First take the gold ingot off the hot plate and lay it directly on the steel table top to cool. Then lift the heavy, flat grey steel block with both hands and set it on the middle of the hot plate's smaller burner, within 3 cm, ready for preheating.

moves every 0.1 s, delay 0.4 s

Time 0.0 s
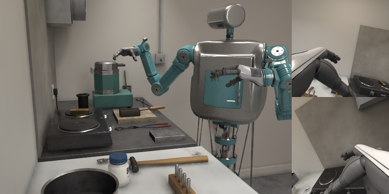C512 R470523643501542409401487492096t515488623i521606624m504606625e522573686 L570534499425539553566543562096t515512623i521394624m504394625e653571535

hold
R500500499
R501498495499498500500
R503495489498494501500
R506491481497490502500e494497499
R510487473496487502500e493495500
R514484467494483502500e490494499
R518481463492480501500e488493497
R522478460490477500500e486492496
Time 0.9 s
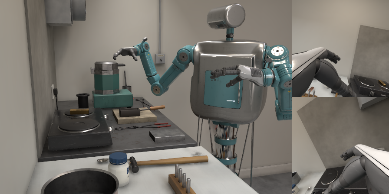C512 R471522641505541409402486489096t515488623i521606624m504606625e522573685 L570534499425539553566543562096t515512623i521394624m504394625e653571535

R528476459489474498500e485490496
R533475460489472495500e484489495
R535474462488471492500e483487495
R536473466488470488500e483486495
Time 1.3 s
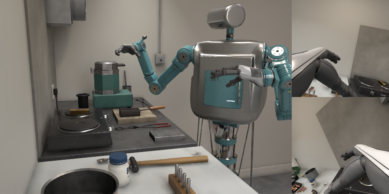C512 R477515628526534409407482467096t515488623i521606624m504606625e517570685 L570534499425539553566543562096t515512623i521394624m504394625e653571535

R534472469489470484500e482484494
R530471472491472479500e482483494
R523473473493474474500e483482495
R514476473496476469500e484481495
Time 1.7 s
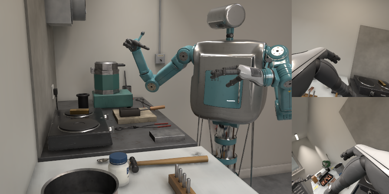C512 R492503611562517423426479436096t515488623i521606624m504606625e510565683 L570534499425539553566543562096t515512623i521394624m504394625e653571535

R504480471500479466500e485480495
R500483473504480467500e485477496
R502484481506479472500e485474496
R503482490505479478500e486472497
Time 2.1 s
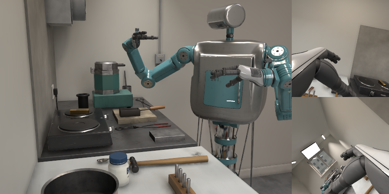C512 R506490600588485456454487412096t515488623i521606624m504606625e502557681 L570534499425539553566543562096t515512623i521394624m504394625e653571535

R499480495504480480500e487470498
R493480497504483481500e489470499
R486480497504486480500e492470502
R479480497503490480500e494470503
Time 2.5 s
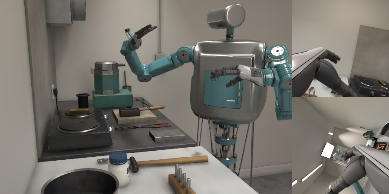C512 R507481590582446482483506402096t515488623i521606624m504606625e496547679 L570534499425539553566543562096t515512623i521394624m504394625e653571535

R473482497503493479500e496472503
R469483498503496480500e498474504
R465485500502499481500e500475506
R463487502501501481500e501475507
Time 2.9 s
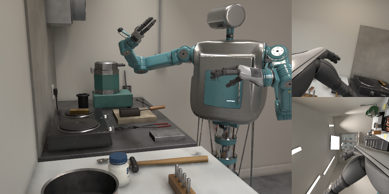C512 R504471589566425498511513401096t515488623i521606624m504606625e491534678 L570534499425539553566543562096t515512623i521394624m504394625e653571535

R462489504500503482500
R463490507500505484500e503478507
R464493509500506486500
R467493511499507488500
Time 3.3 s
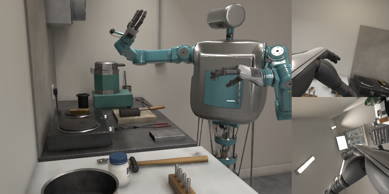C512 R490464588542409498522512403096t515488623i521606624m504606625e490523680 L570534499425539553566543562096t515512623i521394624m504394625e653571535

R470495511498506489500
R475496511498506491500
R479497509499505493500
R485497507499504495500
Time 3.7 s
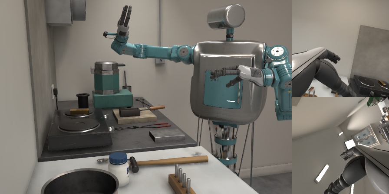C512 R473459591520402496518507402096t515488623i521606624m504606625e491513683 L570534499425539553566543562096t515512623i521394624m504394625e653571535

R491498505499502497500
R496500502
R499500500500500499500
R500500500
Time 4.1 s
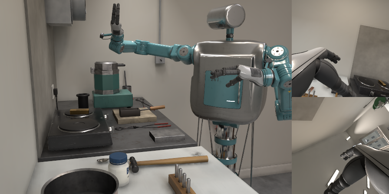C512 R461457595506400497510504401096t515488623i521606624m504606625e493508685 L570534499425539553566543562096t515512623i521394624m504394625e653571535

hold
hold
R500501499
R500502498501498499500
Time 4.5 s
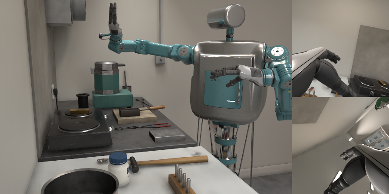C512 R459457597503400498508503400096t515488623i521606624m504606625e493507685 L570534499425539553566543562096t515512623i521394624m504394625e653571535

R500505495502495497500e498505498
R500509491504492495500e497511498
R499513487506489492500e497514498
R497516482508486489500e496514495
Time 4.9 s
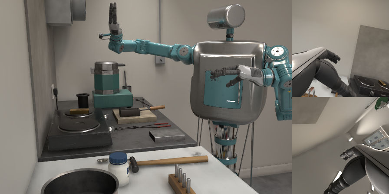C512 R459457597503400498508503400096t515488623i521606624m504606625e493507685 L570534499425539553566543562096t515512623i521394624m504394625e653571535

R490521477511485484500e494515493
R476529472514487476500
R456541472516493465500
R437554478518500457500
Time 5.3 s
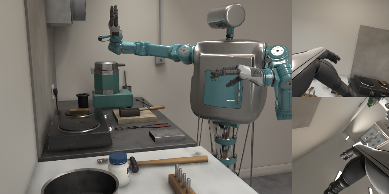C512 R458461593496400492519507402096t515488623i521606624m504606625e492511685 L570534499425539553566543562096t515512623i521394624m504394625e653571535

R427567489519506452500
R427578502518510449500
R436587514517512447500
R450591522516512447500e500498500 Le500501500
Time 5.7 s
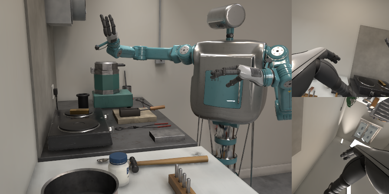C512 R447474581465411471540514409096t515488623i521606624m504606625e490518681 L570534499425539553566543562096t515512623i521394624m504394625e653571535

R467590527514511448500e500497500 Le500501501
R483585530512510451500e499499500
R496576530510509454500e500501500
R507565528508508458500e499501500
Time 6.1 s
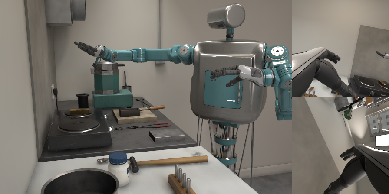C512 R416508580414466462538508408096t515488623i521606624m504606625e490520680 L570534499425539553566543562096t515512623i521394624m504394625e653571535

R515553525507507462500e500501500
R518541521505506468500e500501500
R518531517504504474500e500501500
R515521513503503480500e499501499
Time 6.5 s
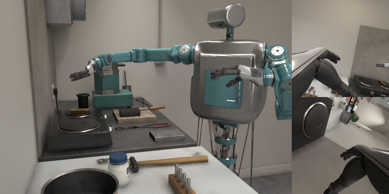C512 R407547592411538475528501404096t515488623i521606624m504606625e490520680 L570534499425539553566543562096t515512623i521394624m504394625e653571536

R511513508502502486500e499501499
R506507503501501493500e500501499
Re499499501
hold
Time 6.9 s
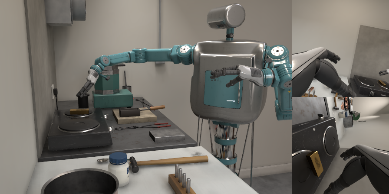C512 R415567601438577485520497402096t515488623i521606624m504606625e490521680 L570534499425539553566543562096t515512623i521394624m504394625e653571535

hold
R500500501
R499503499t500504501i500496501m500496500
R498510494500501500500t500510501i500490501m500490500
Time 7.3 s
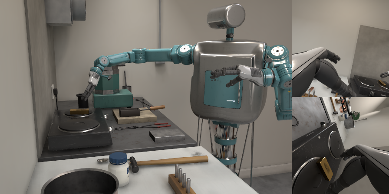C512 R419571604448585488517496402096t515488623i521606624m504606625e489521679 L570534499425539553566543562096t515512623i521394624m504394625e653571535

R496518489500502500500t500511501i500488501m500488500
R494525486500503500500t500513500i500488500m500488500
R492528486500503500500t500512500i500489500m500488500
R491526489500503500500t500512500i500489500m500488500
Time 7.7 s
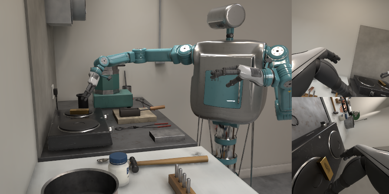C512 R418572603448585488517497402096t515490624i521603625m504604625e489521679 L570534499425539553566543562096t515512623i521394624m504394625e653571535

R491521494t500506500i500490500m500489500
R492515497t500505500i500496500m500495500
R494510499t500504500i500497500m500496500
Rt500501500i500499500m500499500
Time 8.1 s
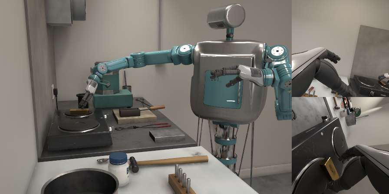C512 R415582598448585490513496401067t515506624i521587626m504588625e488527673 L570534499425539553566543562096t515512623i521394624m504394625e653571535

Rt500508499i500493499m500496499
Rt500503500i500498500m500498500
Rt500504500i500495500m500495500
Rt500504500i500496500m500496500
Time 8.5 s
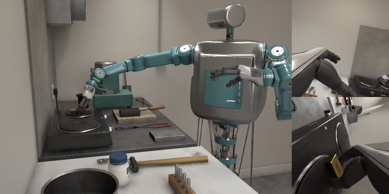C512 R412588597448585491512497401053t515512624i521580626m504580625e487532668 L570534499425539553566543562096t515512623i521394624m504394625e653571535

Ri500495500m500495500
Rt500504500i500495500m500495500
Rt500503500i500495500m500495500
Rt500503500i500495500m500495500
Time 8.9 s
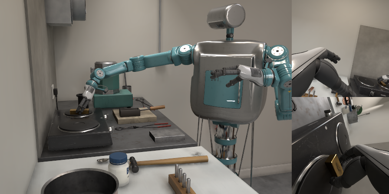C512 R412588597448585491512497401044t515517624i521575625m504576625e487532667 L570534499425539553566543562096t515512623i521394624m504394625e653571535

Rt500504500i500495500m500495500
Ri500495500m500495500
Rt500505499i500496499m500499499
Rt501521494i500487495m500494497
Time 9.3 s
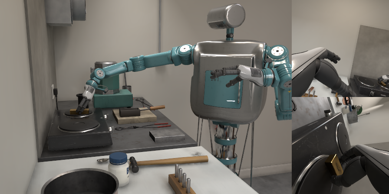C512 R412588597448585491512497401033t515521624i521569625m504570625e487532667 L570534499425539553566543562096t515512623i521394624m504394625e653571535

Rt503536486i499478491m500489495
Rt504540483i499475489m500487495
Rt504540483i499474489m500486495
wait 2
Rt505540483i494475490
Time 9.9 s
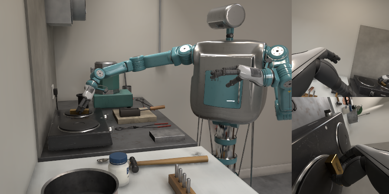C512 R412588597448585491512497401027t515525624i521566625m504567624e487532667 L570534499425539553566543562096t515512623i521394624m504394625e653571535

hold
R504491499 L500505503503501500500
R509480497 L499512507508501499500
R518474495500499501500 L499520512513502498500
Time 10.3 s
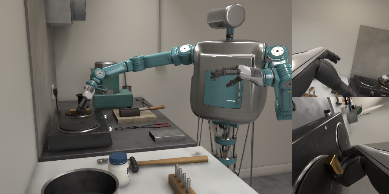C512 R412588597448585491512496401026t515524624i526564625m504567625e487532667 L570534499425539553566543562096t515512623i521394624m504394625e653571535

R530475494 L500525516516503498500
R542483491500498500500 L500528519518503498500
R550492489499497499500 L500528520519502497500e509515519
R554499488499497499500 L500528520519502497500e516513516
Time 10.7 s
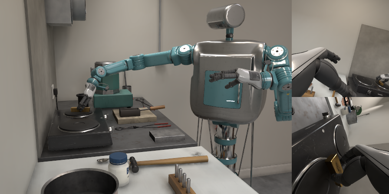C512 R415584596448585491512497401026t517525624i519566625m503566624e487530669 L570537501425536556567538564096t515512623i521394624m504394625e653573537

R554499487500497500500 L500528520519502497500e515512516
R555501487500497500500t501540483i501473489 L500528521520503497500
R554503487500497499500 L501527521520503497500
R553506488499497499500 L501527521519502497500
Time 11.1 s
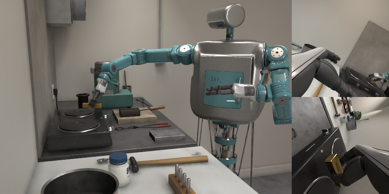C512 R433579592448585489516497401026t517525624i519566625m503565624e489522678 L570548509429522567570517569096t515512623i521394624m504394625e655579544

R553508488499497500500 L501526521518501497500e514509518
R550517489500497500500 L502525522519502497500e517508517
R545525489500497499500 L502526522519502497500e513508520
R536536492500498499500 L502526522519501497500
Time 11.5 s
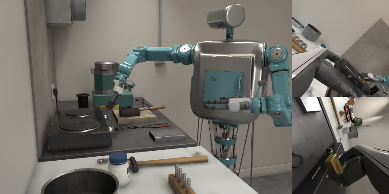C512 R456580587449585487520497402026t517524624i522566625m503566625e491518683 L570560519432504573573494568096t515512623i521394624m504394625e660585553

R527543494500498500500 L502525523519501497500
R519542497 L502522523519501498500e510506521
R513534498 L502521521517501498500e514503515
R508524499 L503517516514501498500e512501510
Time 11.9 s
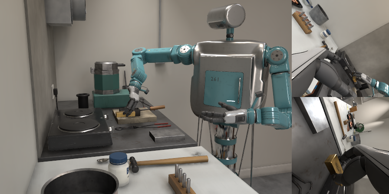C512 R476589582450585485524497403026t516524624i523565625m504566625e490522681 L570570528433486573574472562096t515512623i521394624m504394625e665588561

R503516499t502535486i497477491m501489496 L502512511510501498500
R500507500t500515496i499490497m501495498 L501506506
R500501500t500499500i501500500m500501500 L500502503501500500500
Ri501501500
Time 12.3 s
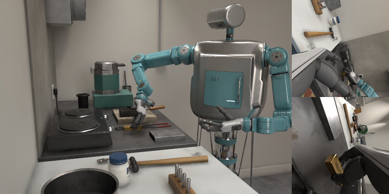C512 R484607581450585484525497403026t516524624i523565625m504566625e489532675 L571579537433469568573455551096t515512623i521394624m504394625e670591570

Rt501499500i500502500m499501500
Rt500499500i500502500m500502500
Rt500496500i500504500m500504500
Rt500491500i500509500m500510500
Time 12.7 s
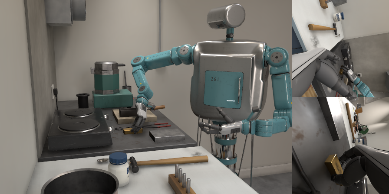C512 R484610580449585484525497403030t516523624i523567626m504568625e490535674 L571581539433465566573451548096t515512623i521394624m504394625e672591572

Ri499510500m500510500
Rt499495500m500506500
hold
Rt499500500
Rt500501500
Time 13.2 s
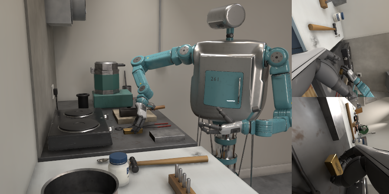C512 R484609580450585484525497403039t516518624i523572626m504573625e490535674 L571581539433465566573451548096t515512623i521394624m504394625e671591572

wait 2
R500490500t500498500i499502500m501502500 L501505505504500499500
R501479500i499503500m501503500 L502510510509500498500
R504469497500500499500t500494500i500506500m500506500 L502514516513500498500
R510466492501500497500t500498500i500502500m500502500 L502518520516501498500
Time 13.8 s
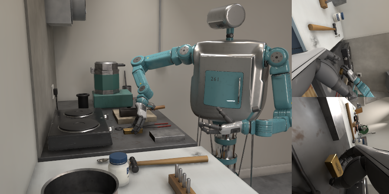C512 R484609580450585484525497403050t515514624i522579626m504579625e490535674 L571581539433465566573451548096t515512623i521394624m504394625e671591572

R521473483503500493500t500493500i500506500m500506500 L503520522518501498500e510501517
R531483476504500490500t500489500i500510500m500510500 L504520523518500497500e514499514
R537489472504500488500t500484500i500515500m500515500 L504520523518500497500e512499516
R538491473504500488500t500483499i500516499m500517500e495516466 L504519524518500497500
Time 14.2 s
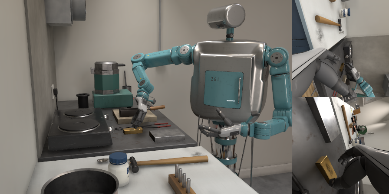C512 R485600580451586484525497403058t515511624i521583626m504583625e489531676 L572585544433458561572443540096t515512623i521394624m504394625e673592577

R535492474504500488500t500487498i500512498m500513499 L503519524518500497500
R531493476504500489500 L503518524519500497500e508498516
R524495482503500492500 L504518524519500497500e510497512
R516497488501500495500m500501500 L505518523518500497500e509497513
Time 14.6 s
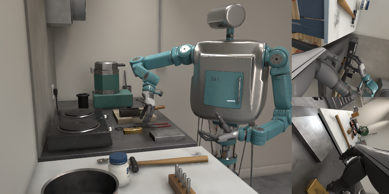C512 R499593570464593490525499403084t515497625i521597626m504596626e487535668 L573593553431445548570432523096t515512623i521394624m504394625e677592584

R508499494 L504516522517500498500
L503514521515500498500e505497512
L503510516512500498500e507497505
L503508510508500498500e506498501
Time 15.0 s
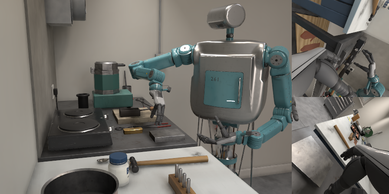C512 R512590561477597495525500403096t515488623i521605624m504606625e487540654 L575601563429437531567425503096t515512623i521394624m504394625e681591591

L501504505504500499500
hold
hold
hold
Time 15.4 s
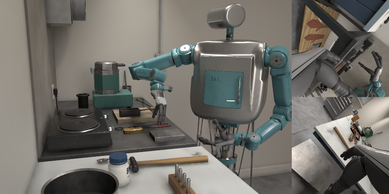C512 R513590560478597494525500403096t515487623i521606624m504606625e487541652 L576606570427434518564425487096t515512623i521394624m504394625e683590596

hold
Rt500499500i500502499m500501500
Rt501493497i500509496m500505498
Rt499486492i500518490m500514492
Rt500481488i500519487m500520487
Rt502483487i500514488m500514489
Ri500509491m500511490
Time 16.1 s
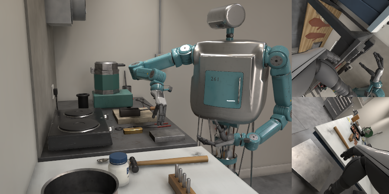C512 R513590560478597494525500403096t515487623i521606624m504606625e487541652 L576607571426434516564425486096t515512623i521394624m504394625e684590597

hold
Rt497499498i500502498m500504497
Rt498500499m500501500
R500506500t499506505i500494506m500494506
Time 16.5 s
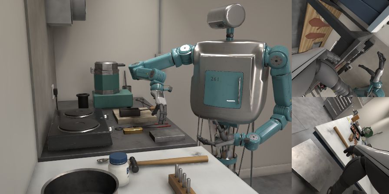C512 R513590560478597494525500403096t515468612i521625611m504624614e487541652 L576607571426434516564425486096t515512623i521394624m504394625e684590596

R500516500t500512509i500488510m500488510
R500525500t500512509i500488510m500488510
R500530500t500509506i500494504m500494504
R500529500t501505504i500494504m500495503
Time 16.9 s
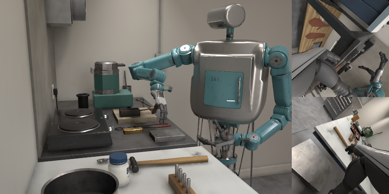C512 R513590560478597494525500403096t515464607i521630607m504630608e487541652 L576607571426434516564425486096t515512623i521394624m504394625e684590596

R500525500i500498501m500499500
R500520500t500501500i500492504m500495502
R501516500t500494496i500498501m500498501
R500510500t500498499m500499501
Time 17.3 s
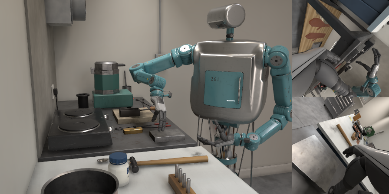C512 R513600560478597495524500403096t515476616i521618617m504618619e488545652 L576607571426434516564425486096t515512623i521394624m504394625e684590596

Rt500506502i500499500m500499500
R500501500t500519506i500490503m500494501
Rt499500500i500501500m500500501
Rt500501502i500498503m500496504
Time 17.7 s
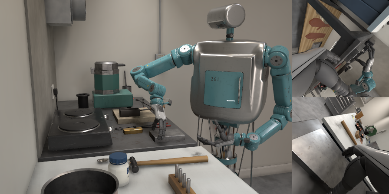C512 R513609560478597494524500403096t515478617i521612620m504614620e490549652 L576607571426434516564425486096t515512623i521394624m504394625e684590596

Rt500503503i500496504m500492504
Rt500508504i500488504m500488503
Rt500511503i500491502m500488501
Rt500502501i500501500m500490501
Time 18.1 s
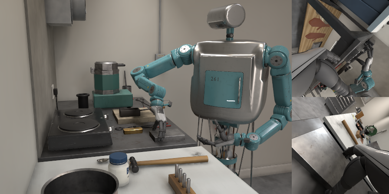C512 R513610560478597494524500403096t515487621i521608621m504611621e490549652 L576607571426434516564425486096t515512623i521394624m504394625e684590596

Rt500508502i500498501m500496501
Rt500525504i500485503m500491501
Rt501544503i499472505m500486501
Rt502546501i499472503m500483500
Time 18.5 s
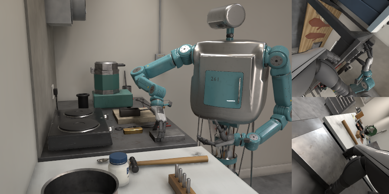C512 R513610560478597494524500403096t515488623i521604624m504602625e490549652 L576607571426434516564425486096t515512623i521394624m504394625e684590596

Rt502550501i499468504m500477499
hold
hold
R500501500
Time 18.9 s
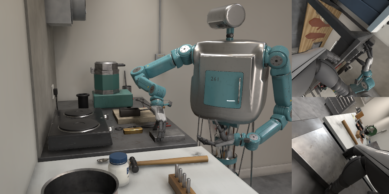C512 R513610560478597494524500403096t515491624i521603624m504602625e490549652 L576607571426434516564425486096t515512623i521394624m504394625e684590596

R505501502 L497500499
R512500504 L494500499
R519500505 L493500499
R526500507500500499500 L494500499
R528500507 L494500499
R527500506 L493500498e497502492
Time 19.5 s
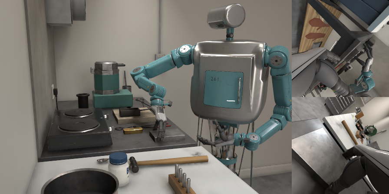C512 R513609560478597494524500403096t514490624i520603625m503601625e490549652 L576607571426434516564425486096t515512623i521394624m504394625e683590596

R526500506 L492500498e498502489
R527500506 L494500498e498501490
R528499506t507550501i501469504 L494500499
R530499506 L494500499
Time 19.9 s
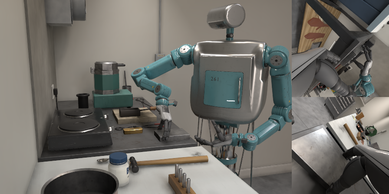C512 R521609563478597494523500403096t512490623i520603625m503601625e491552652 L573607570426434516564425486096t515512623i521394624m504394625e681591595

R527499505 L495500499
R525500504501498499500 L497500499
R521500504 L499500500
R518500504
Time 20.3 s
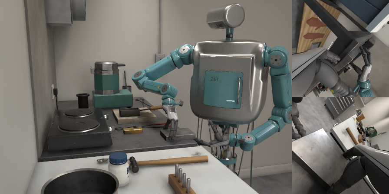C512 R529610565478597494523499403096t510490623i519603625m502601625e493555651 L569607569426434516564425486096t515512623i521394624m504394625e680591592

R514500503t509550501
hold
R505500501
hold
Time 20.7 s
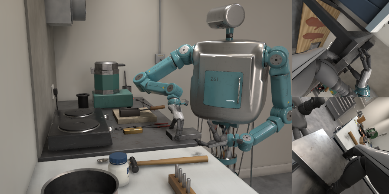C512 R535609566478597494524499403096t511490623i519603625m503601625e495559649 L567607569426434516564425486096t515512623i521394624m504394625e678592591

hold
R507500501 L501497500
R511500502 L500495499
R514500503t504551501m500479499 L500494500
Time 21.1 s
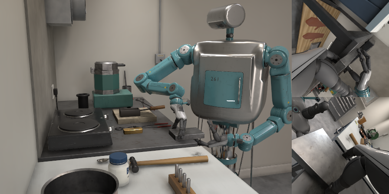C512 R538609566478597494524500403096t515490624i520603625m503601625e496559649 L567607569426434516564425486096t515512623i521394624m504394625e678592591

R516500503 L501493500
R518500504 L501493500
R518500504 L500492500
R517501504 L499491500i500503501m500504501
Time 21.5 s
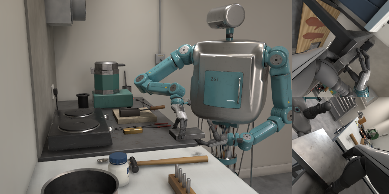C512 R539609567478597494524500403096t514490624i519603625m503601625e496560648 L567606569426435516564424486096t515512623i521394624m504393625e678592591

R515501504 L499491500
R513502504t509551501 Li500506502m501507502
Li501507503m501509503
Li501508503m501510503
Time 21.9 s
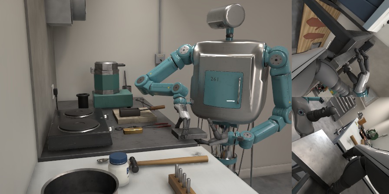C512 R543609567478597494524499403096t511490623i519603625m502601625e497562647 L568604569425436516563423486096t515512623i521391623m504389624e680591590

Li501509504m501511503
Li501510504m501512503
Li501510504m501513503e500500491
Li501510504m501513503e503499480
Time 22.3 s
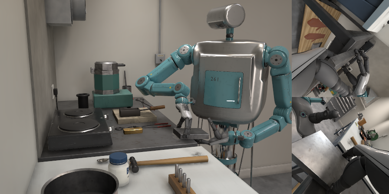C512 R545609568478597494524499403096t511490623i519603625m502601625e498563647 L568604569424437517562423486096t515512623i521390622m503388624e681591590

Li501510503m502514502e504498477
Rt509551501 Li501510503e502498478
Re499499497 Li501510503m502514502e500498482
R506502502 L496489499i501510503
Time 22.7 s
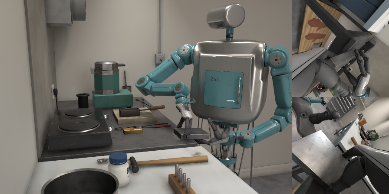C512 R545609568478597494524499403096t512490623i519603625m502601625e498563647 L568605569424437517561422486096t515512623i521392623m504390625e682591588

R507502502
L496488499i501510503m502514502
R507503502 L496487499
Li501511503
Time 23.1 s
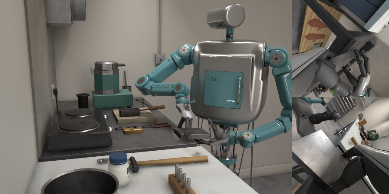C512 R545609568478597494524500403096t514489623i520603625m502601625e498563646 L568605569424437517561422486096t515512623i521393624m504392625e685589578

L495487499m502515502
R503502502 L495486499
R500500501t506551501i501469504 L495484499i501511503
R500493501 L494476499m502515503
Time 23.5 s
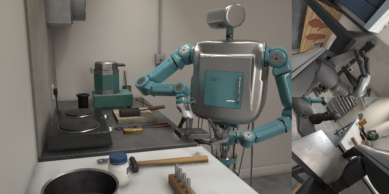C512 R546609568478597494524500403096t514489623i519603625m502601625e498563646 L569605569423438517560422486096t515512623i521393624m504392625e686589577

R501485501 L493469499m502516503
R500478500t501550501 L491464499i500515504m501519504
R496476499 L488463498i500517505m501521504
R486476497500501500500 L479463496500499507500i500519505m501522504
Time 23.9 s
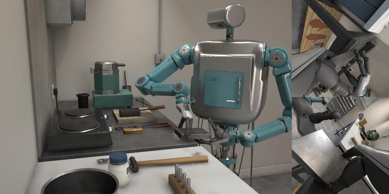C512 R545609568478597495524500403096t517490624i520604625m503601625e498563646 L569604569423439517560421486096t515512623i521392623m504391624e686589577

R477476494 L470463493i500520505m501522503
R471476492500502500500 L463463491m502523503
R468476492t501550501 L461463490501499506500
R467476492499502499500 L461463490m502522503
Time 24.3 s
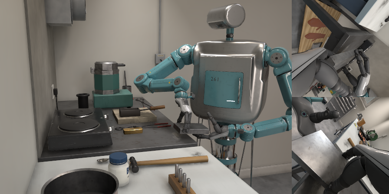C512 R543600567478597495524501403096t516490624i520604625m503601625e496560644 L567596568423439517560421486096t515512623i521391623m504389624e688587572

R467477491499502500500 L460464490500499506500
R465480490499502500500t500550501m502478499 L459466489500498506500m502522503
R464482490500502500500 L458468489
R463485491500503500500 L457470489
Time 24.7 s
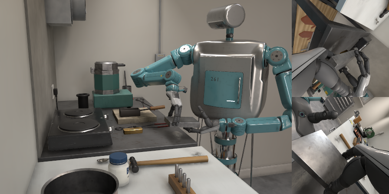C512 R530591564478597496521501402096t516490624i520604625m503601625e491551646 L553587564423438516560421486096t515512623i521393623m504392625e678587562

R462488490499503500500 L456473488
R460492490499502500500 L455477488
R459495489500502500500 L454480487500498505500
R459497489500503500500 L454481487m501520502
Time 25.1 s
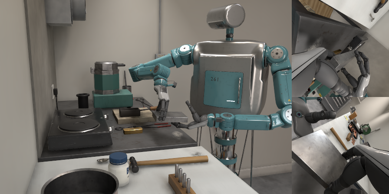C512 R514584559478597497517501402096t515490624i521604625m504601625e488544649 L538580559423438515561422487096t515512623i521395624m504394625e664584552

R459497489499503500500 L454482487e450491516
R461497490499502501500 L456482488500498506500e450486515
R464497491499502501500 L459482490e451482514
R469497492499502500500 L464482491e456480513
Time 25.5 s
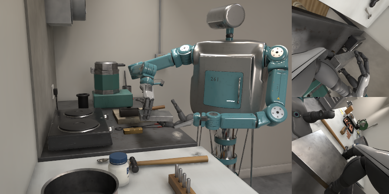C512 R497582554478598498513501401096t515490624i521604625m504601625e487541649 L520578554423438515561422487096t515512623i521395624m504394625e646582550

R475497494 L470481493501498505500m502519502e462480512
R483497496500501501500 L478481496e471482510
R490496498 L485481498e479486508
R496497500 L492481500500499506500e487492506
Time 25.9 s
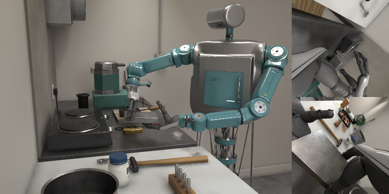C512 R480582549478598498509501400096t515490624i521604625m504601625e486540646 L503578549423438514561422488096t515512623i521395624m504394625e628576554

R500497501 Lm502518502
hold
hold
Lm503518502
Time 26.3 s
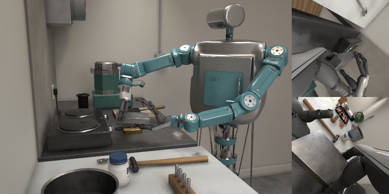C512 R472582547478597499507501400096t515490624i521604625m504601625e487540643 L496578546423438513561421489096t515512623i521395624m504394625e617569557

Li501515504
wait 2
L498481502m502517502
Rt500550501 Le497502502
Re498500501 Le498505499
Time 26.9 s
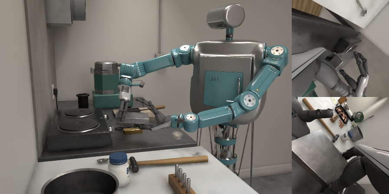C512 R472582547478597499507501400096t515490624i521604625m504601625e487540643 L496578546423438513561421489096t515512623i521395624m504394625e616569557

R503496501e497502501 Le499508497
Re497504500 Le500509495
Re497507500 L498479502e500511494
Re497508500 Le500512493
R502495502e496510500 Lm502517503e499513491
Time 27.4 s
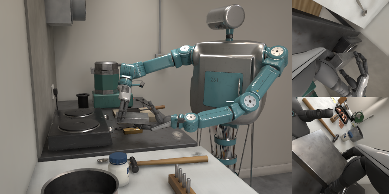C512 R472582547478597499507501400096t515490624i521604625m504601625e486540643 L496578546422438513561421489096t515512623i521395624m504394625e617570556

Re496511499 Le499514489
Re496512499 Le498514487
Re495512498 Le498513486
Re495513498 Le497513486
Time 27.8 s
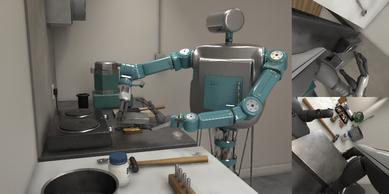C512 R472582547477597499507501400096t515490624i521604625m504601625e485543643 L496578546422438513561421489096t515512623i522394624m504394625e619575552

Re495513497 Lm501518502e496512486
Re495513497 Le495511486
Re495513496 Li500516503e495510486
Re495514496 Le494510487
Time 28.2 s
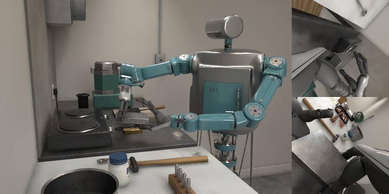C512 R472582547478597499507501400096t515490624i521604625m504601625e483549642 L496578546422438513561421489096t515512623i522394624m505393625e620581544

Re495514496 Le493509487
Re495514495 Li500516504e493509487
R503496502499500500500e495514495 Le493509487
Re495514494 Le492508488
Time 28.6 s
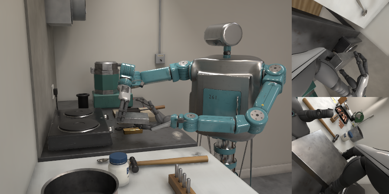C512 R472582547477597499507501400096t515490624i521604625m504601625e481555640 L496578546423438513561421489096t515512623i522394624m504393625e620585535

Re495514493 Le492508489
Re495513492 Le492508490
R503496501e495513492 Le491508490
Re496512492 L499482501i499516504e491508491
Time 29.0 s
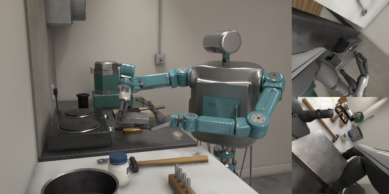C512 R472582547478597499507500400096t514490624i521604625m504601625e479561638 L496578546423438513561421489096t515512623i521394624m504393625e619587527

Re496510493 Le492508494
R503496501e497508494 Le493507496
Re498506495 L499481502m501518502e493505498
R503497501e498505496 Le494505499
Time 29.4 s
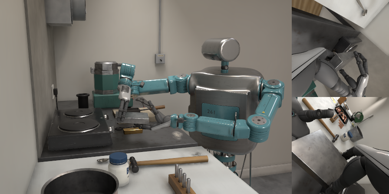C512 R472582547478597499507500400096t514490624i521604625m504601625e478567635 L496578546422438513561421489096t515512623i521394624m504393625e617588520

Re499504497 L499483501
R503498501
Rt504550501 Li500516504
hold
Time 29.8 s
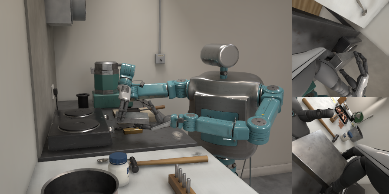C512 R472582547478597499507500400096t513490624i521604625m504601625e476571632 L496578546423438513561421489096t515512623i521394624m504393625e615588516

hold
R494498501500501500500 L490483501e489502507
R485498502500502500500 L481483501501498506500e481499512
R475499502500504500500 L472483501500498506500e475498517
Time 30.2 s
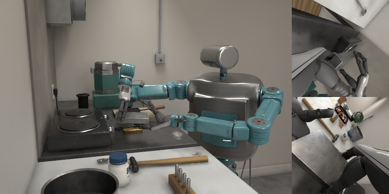C512 R472581547478597499507500400096t513490624i521604625m504601625e476572632 L496578547423438514561422489096t515512623i521394624m504393625e615588515

R471499502499505500500 L468483501m501518502e472499523
R469500502499505500500 L465483500500498506500e470501528
R469501502500504501500 L465486501e470505533
R474507502500503501500 L470491501i501516504e474512533
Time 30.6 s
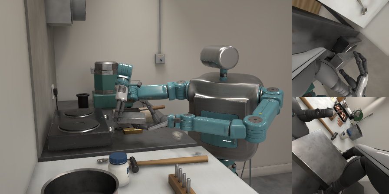C512 R467582547478598500505501400096t514490624i521604625m504601625e476573632 L491578546423438512561422489096t515512623i521394624m504393625e612587516

R481510501499503501500t506550501m500477499 L477494500
R490512501 L486495501500497505500
R496510500 L493493502m502518503
R501506501 L498489503
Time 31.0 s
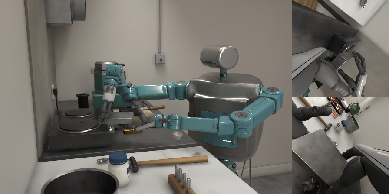C512 R453583548478598501498501400096t512490624i521604625m504601626e476572631 L477578546423438512561422490096t515512623i521393624m504394625e601585525

hold
hold
R496500501 L500483503m502519503
R489500502 L500485503
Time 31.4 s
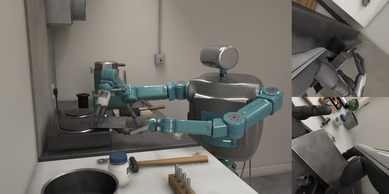C512 R448588548478598501496500400096t514490624i520604625m504601626e476574631 L471583545422439511561421491096t515512623i521393624m504393625e596589533

R484500502 L501489504m501520503
R482501503t499550501m499478499 L502494504501499505500
R479501503t495550501 L502497504m500522502
R477501504t492550501m499479499 L502499503i498517504m499522502
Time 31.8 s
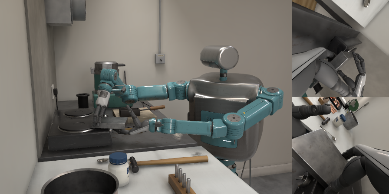C512 R446588548478598500496500400096t517490624i521604625m504601626e476574631 L471583545422438511561421491096t515512623i522393624m505392625e595589534

R477501504 L501501503
R477501504t490550501 L501501503m499519501
R476501506500504501500 L501500503m499516500
R476501509501507501500 Lm499513500
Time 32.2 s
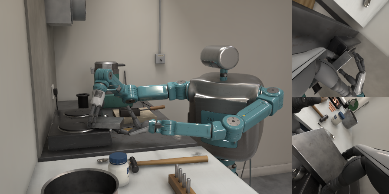C512 R440588548478598501497500400096t523490624i522604625m505600626e476573629 L471584545424436510563423492096t515512623i523395624m506394626e595593536

R476501512501509501500t492550500i499469504 L504496502i499509502m499510500
R476501515500510501500 L507494502m500508500
R477501517500511501500 L513493502m500506500
R479501517501511500500 L518498501i500490498m500491499
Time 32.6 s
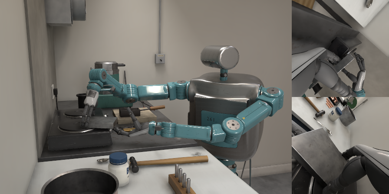C512 R433588549478598501494500400096t519490624i522604625m505601626e476572626 L471586546424435510564424492096t515512623i521401626m505401627e595597539

R479500517501511500500 L522497500i501486497m500487499e518487470
R480500518501510501500 L526495501i501487497m500488499e519484470
R481500519501511501500 L529494501e521484472
R483500520501511501500 L530494501e522487475
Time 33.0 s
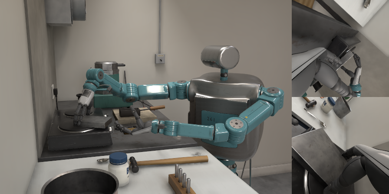C512 R426588553478598504481499402096t518490624i522604625m505601626e476571627 L476583546425434510565425492088t515512623i520409628m504408627e598595534

R485500520501511501500t493549500i498468504m499478498 L531493501m500499500e522487477
R486499520501511500500 L531492501e522488479
R486499520501511500500 L530492501e522489482
R487499521500511500500 L527493501e520492485
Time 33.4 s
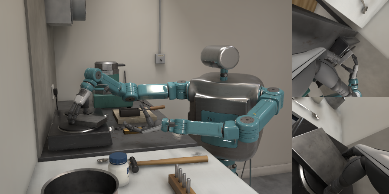C512 R420588559479598507468500405096t517491624i523604625m506601626e476570628 L487581546425435509565424491096t515512623i521395624m504395626e606589521

R489498521500511501500 L523493501e518494488
R489498521501511501500 L520495501e515495491
R490498521501510501500 L514496501e511496494
R491498521500510500500 L509497501e507498496
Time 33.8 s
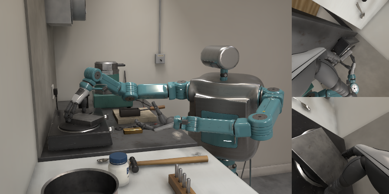C512 R416588565481598510454500411096t515491624i523604625m506602626e476570631 L501578546425435510565424491096t515512623i521394624m504394626e615583512

R491498521500511500500 L504498501e503499498
R492498522501511501500 Le501500500
R493498523501510501500t496549501
R493498523500510500500
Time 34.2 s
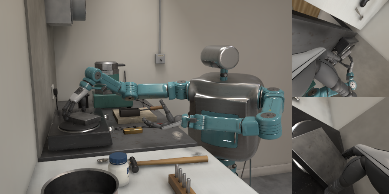C512 R413588571482598513442500418096t515491624i523604625m506602626e476570635 L508576546425435510565424491096t515512623i521394624m504394626e622580508

R494498522500510500500
R494498523500511501500
R495498524500511501500
R495498525500511501500
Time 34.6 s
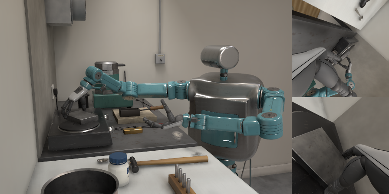C512 R411587578484597516431500427096t515491624i523604625m506601626e476570639 L509576546425434510565424491096t515512623i521394624m504394626e623580508

R496498525500510501500
R496498525500510501500t497549501
R497499526500510500500
R497499527500511501500
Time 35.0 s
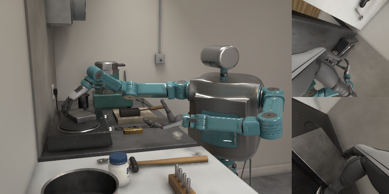C512 R410587585487598518421501438096t515490624i523604625m506601626e476570643 L509576546425434510565425491096t515512623i521394624m504394626e623580508

R497499528500511501500
R497499530500510501500
R494500531501507501500
R492500532501505500500
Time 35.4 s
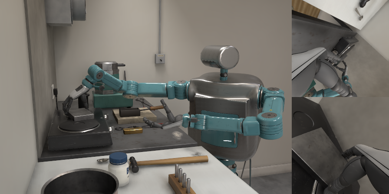C512 R409587593490598519414501450096t516490624i523604625m506601626e476570647 L509576546425434510565425491096t515512623i521394624m504394626e623580508

R489500532
R488500532500501501500
R487501532
R488501529
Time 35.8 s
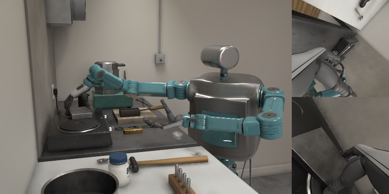C512 R408587603492597521408501460096t517490624i523604625m506601626e477569653 L509576546425434510565425491096t515512623i521394624m504394626e623580508

R490501524
R493501518
R494501515
hold
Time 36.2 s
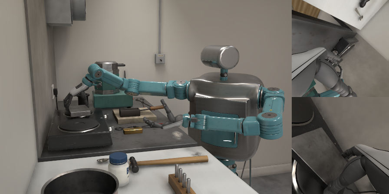C512 R404587613492598521408501461096t517490624i523603625m505601625e479568658 L509576546425434510565425491096t515512623i521394624m504394626e623580508

R497501508
hold
hold
hold
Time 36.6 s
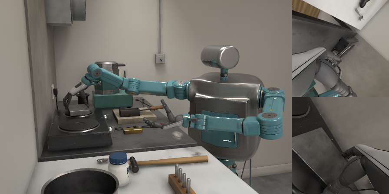C512 R402587617492598520408501461096t517490624i523603625m506601625e479568660 L509576546425434510565425491096t515512623i521394624m504394626e623580508

hold
hold
hold
hold
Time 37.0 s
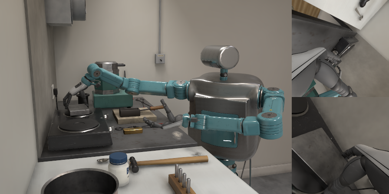C512 R402587618492598521408501461096t516490624i522603625m505601625e480567661 L509576546425434510565425491096t515512623i521394624m504394626e623580508

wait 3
R500501501
R500501500t499537503i499476504m500483500
Rt500512503i500492502m500494500
Rt501500500i500501500m500501500
Rt501499500
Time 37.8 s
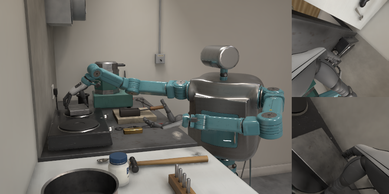C512 R402587619492597521408501462096t514490624i522604625m505601625e480567661 L509576546425434510565425491096t515512623i521394624m504394626e623580508

R501500499t500499500i500501500m500502500
Rt500499500i500501500m500502500
Rt500496498i500505498m500507498
Rt501489493i500510493m500511495
Rt501490494i500510492
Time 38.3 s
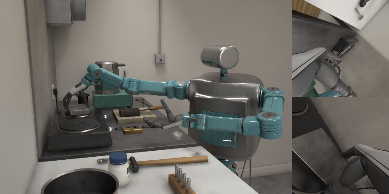C512 R402588619491597521408500461096t514487623i522606624m505603625e480567661 L509576546425434510565425491096t515512623i521394624m504394626e623580508

Rt501497498i500505496
Ri500501500
hold
hold
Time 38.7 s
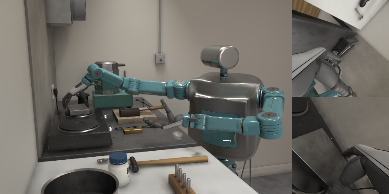C512 R402588619491597521408500461096t515479619i521612621m505611622e480567661 L509576546425434510565424491096t515512623i521394624m504394626e623580508

hold
R500498500i500499500
R500489500
R500479501
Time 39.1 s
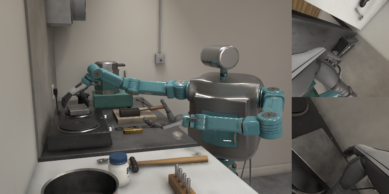C512 R402588619491597521408500461096t515479618i521615619m505615620e480567661 L509576546425434510565424491096t515512623i521394624m504394626e623580508

R504472501
R510469502
R521470505
R531473508
R539477511
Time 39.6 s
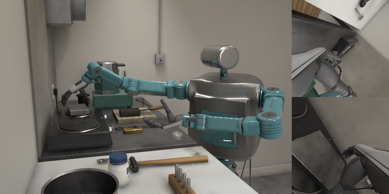C512 R402583619491597521408500461096t515479618i521614619m505615620e479567659 L509576546425434510565424491096t515512623i521394624m504394626e623580508

R544480511
R544482511
R540483510
R530487508
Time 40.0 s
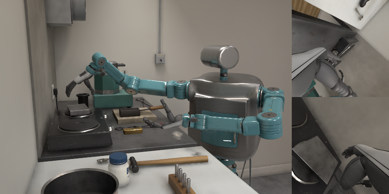C512 R410571621491597521408500461096t515479618i521614619m505615620e479565660 L509576546425434510565425491096t515512623i521394624m504394626e623580508

R520492505
R510496502
hold
hold
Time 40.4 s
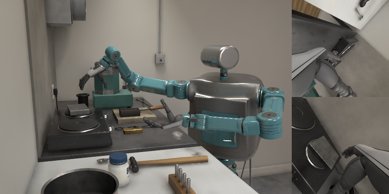C512 R428562625490597521408499461096t515479618i521614619m505615620e484563670 L509576546425434510565425491096t515512623i521394624m504394626e623580508

hold
hold
hold
hold
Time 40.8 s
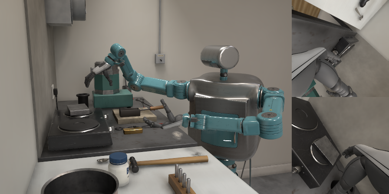C512 R433560627491597521408500461096t515479618i521614619m505615620e485562672 L509576546425434510565425491096t515512623i521394624m504394626e623580508

hold
hold
hold
hold
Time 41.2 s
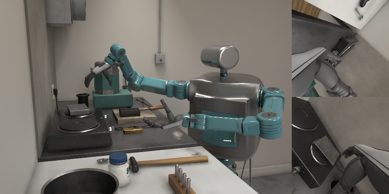C512 R433560627491597521408500461096t515479618i521614619m505615620e485562672 L509576546425434510565424491096t515512623i521394624m504394626e623580508

hold
hold
hold
hold
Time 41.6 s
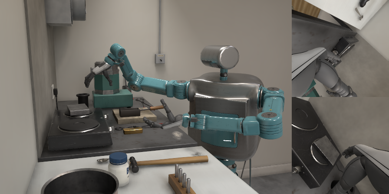C512 R433560627491597521408500461096t515479618i521614619m505615620e485562672 L509576546425434510565424491096t515512623i521394624m504394626e623580508

done
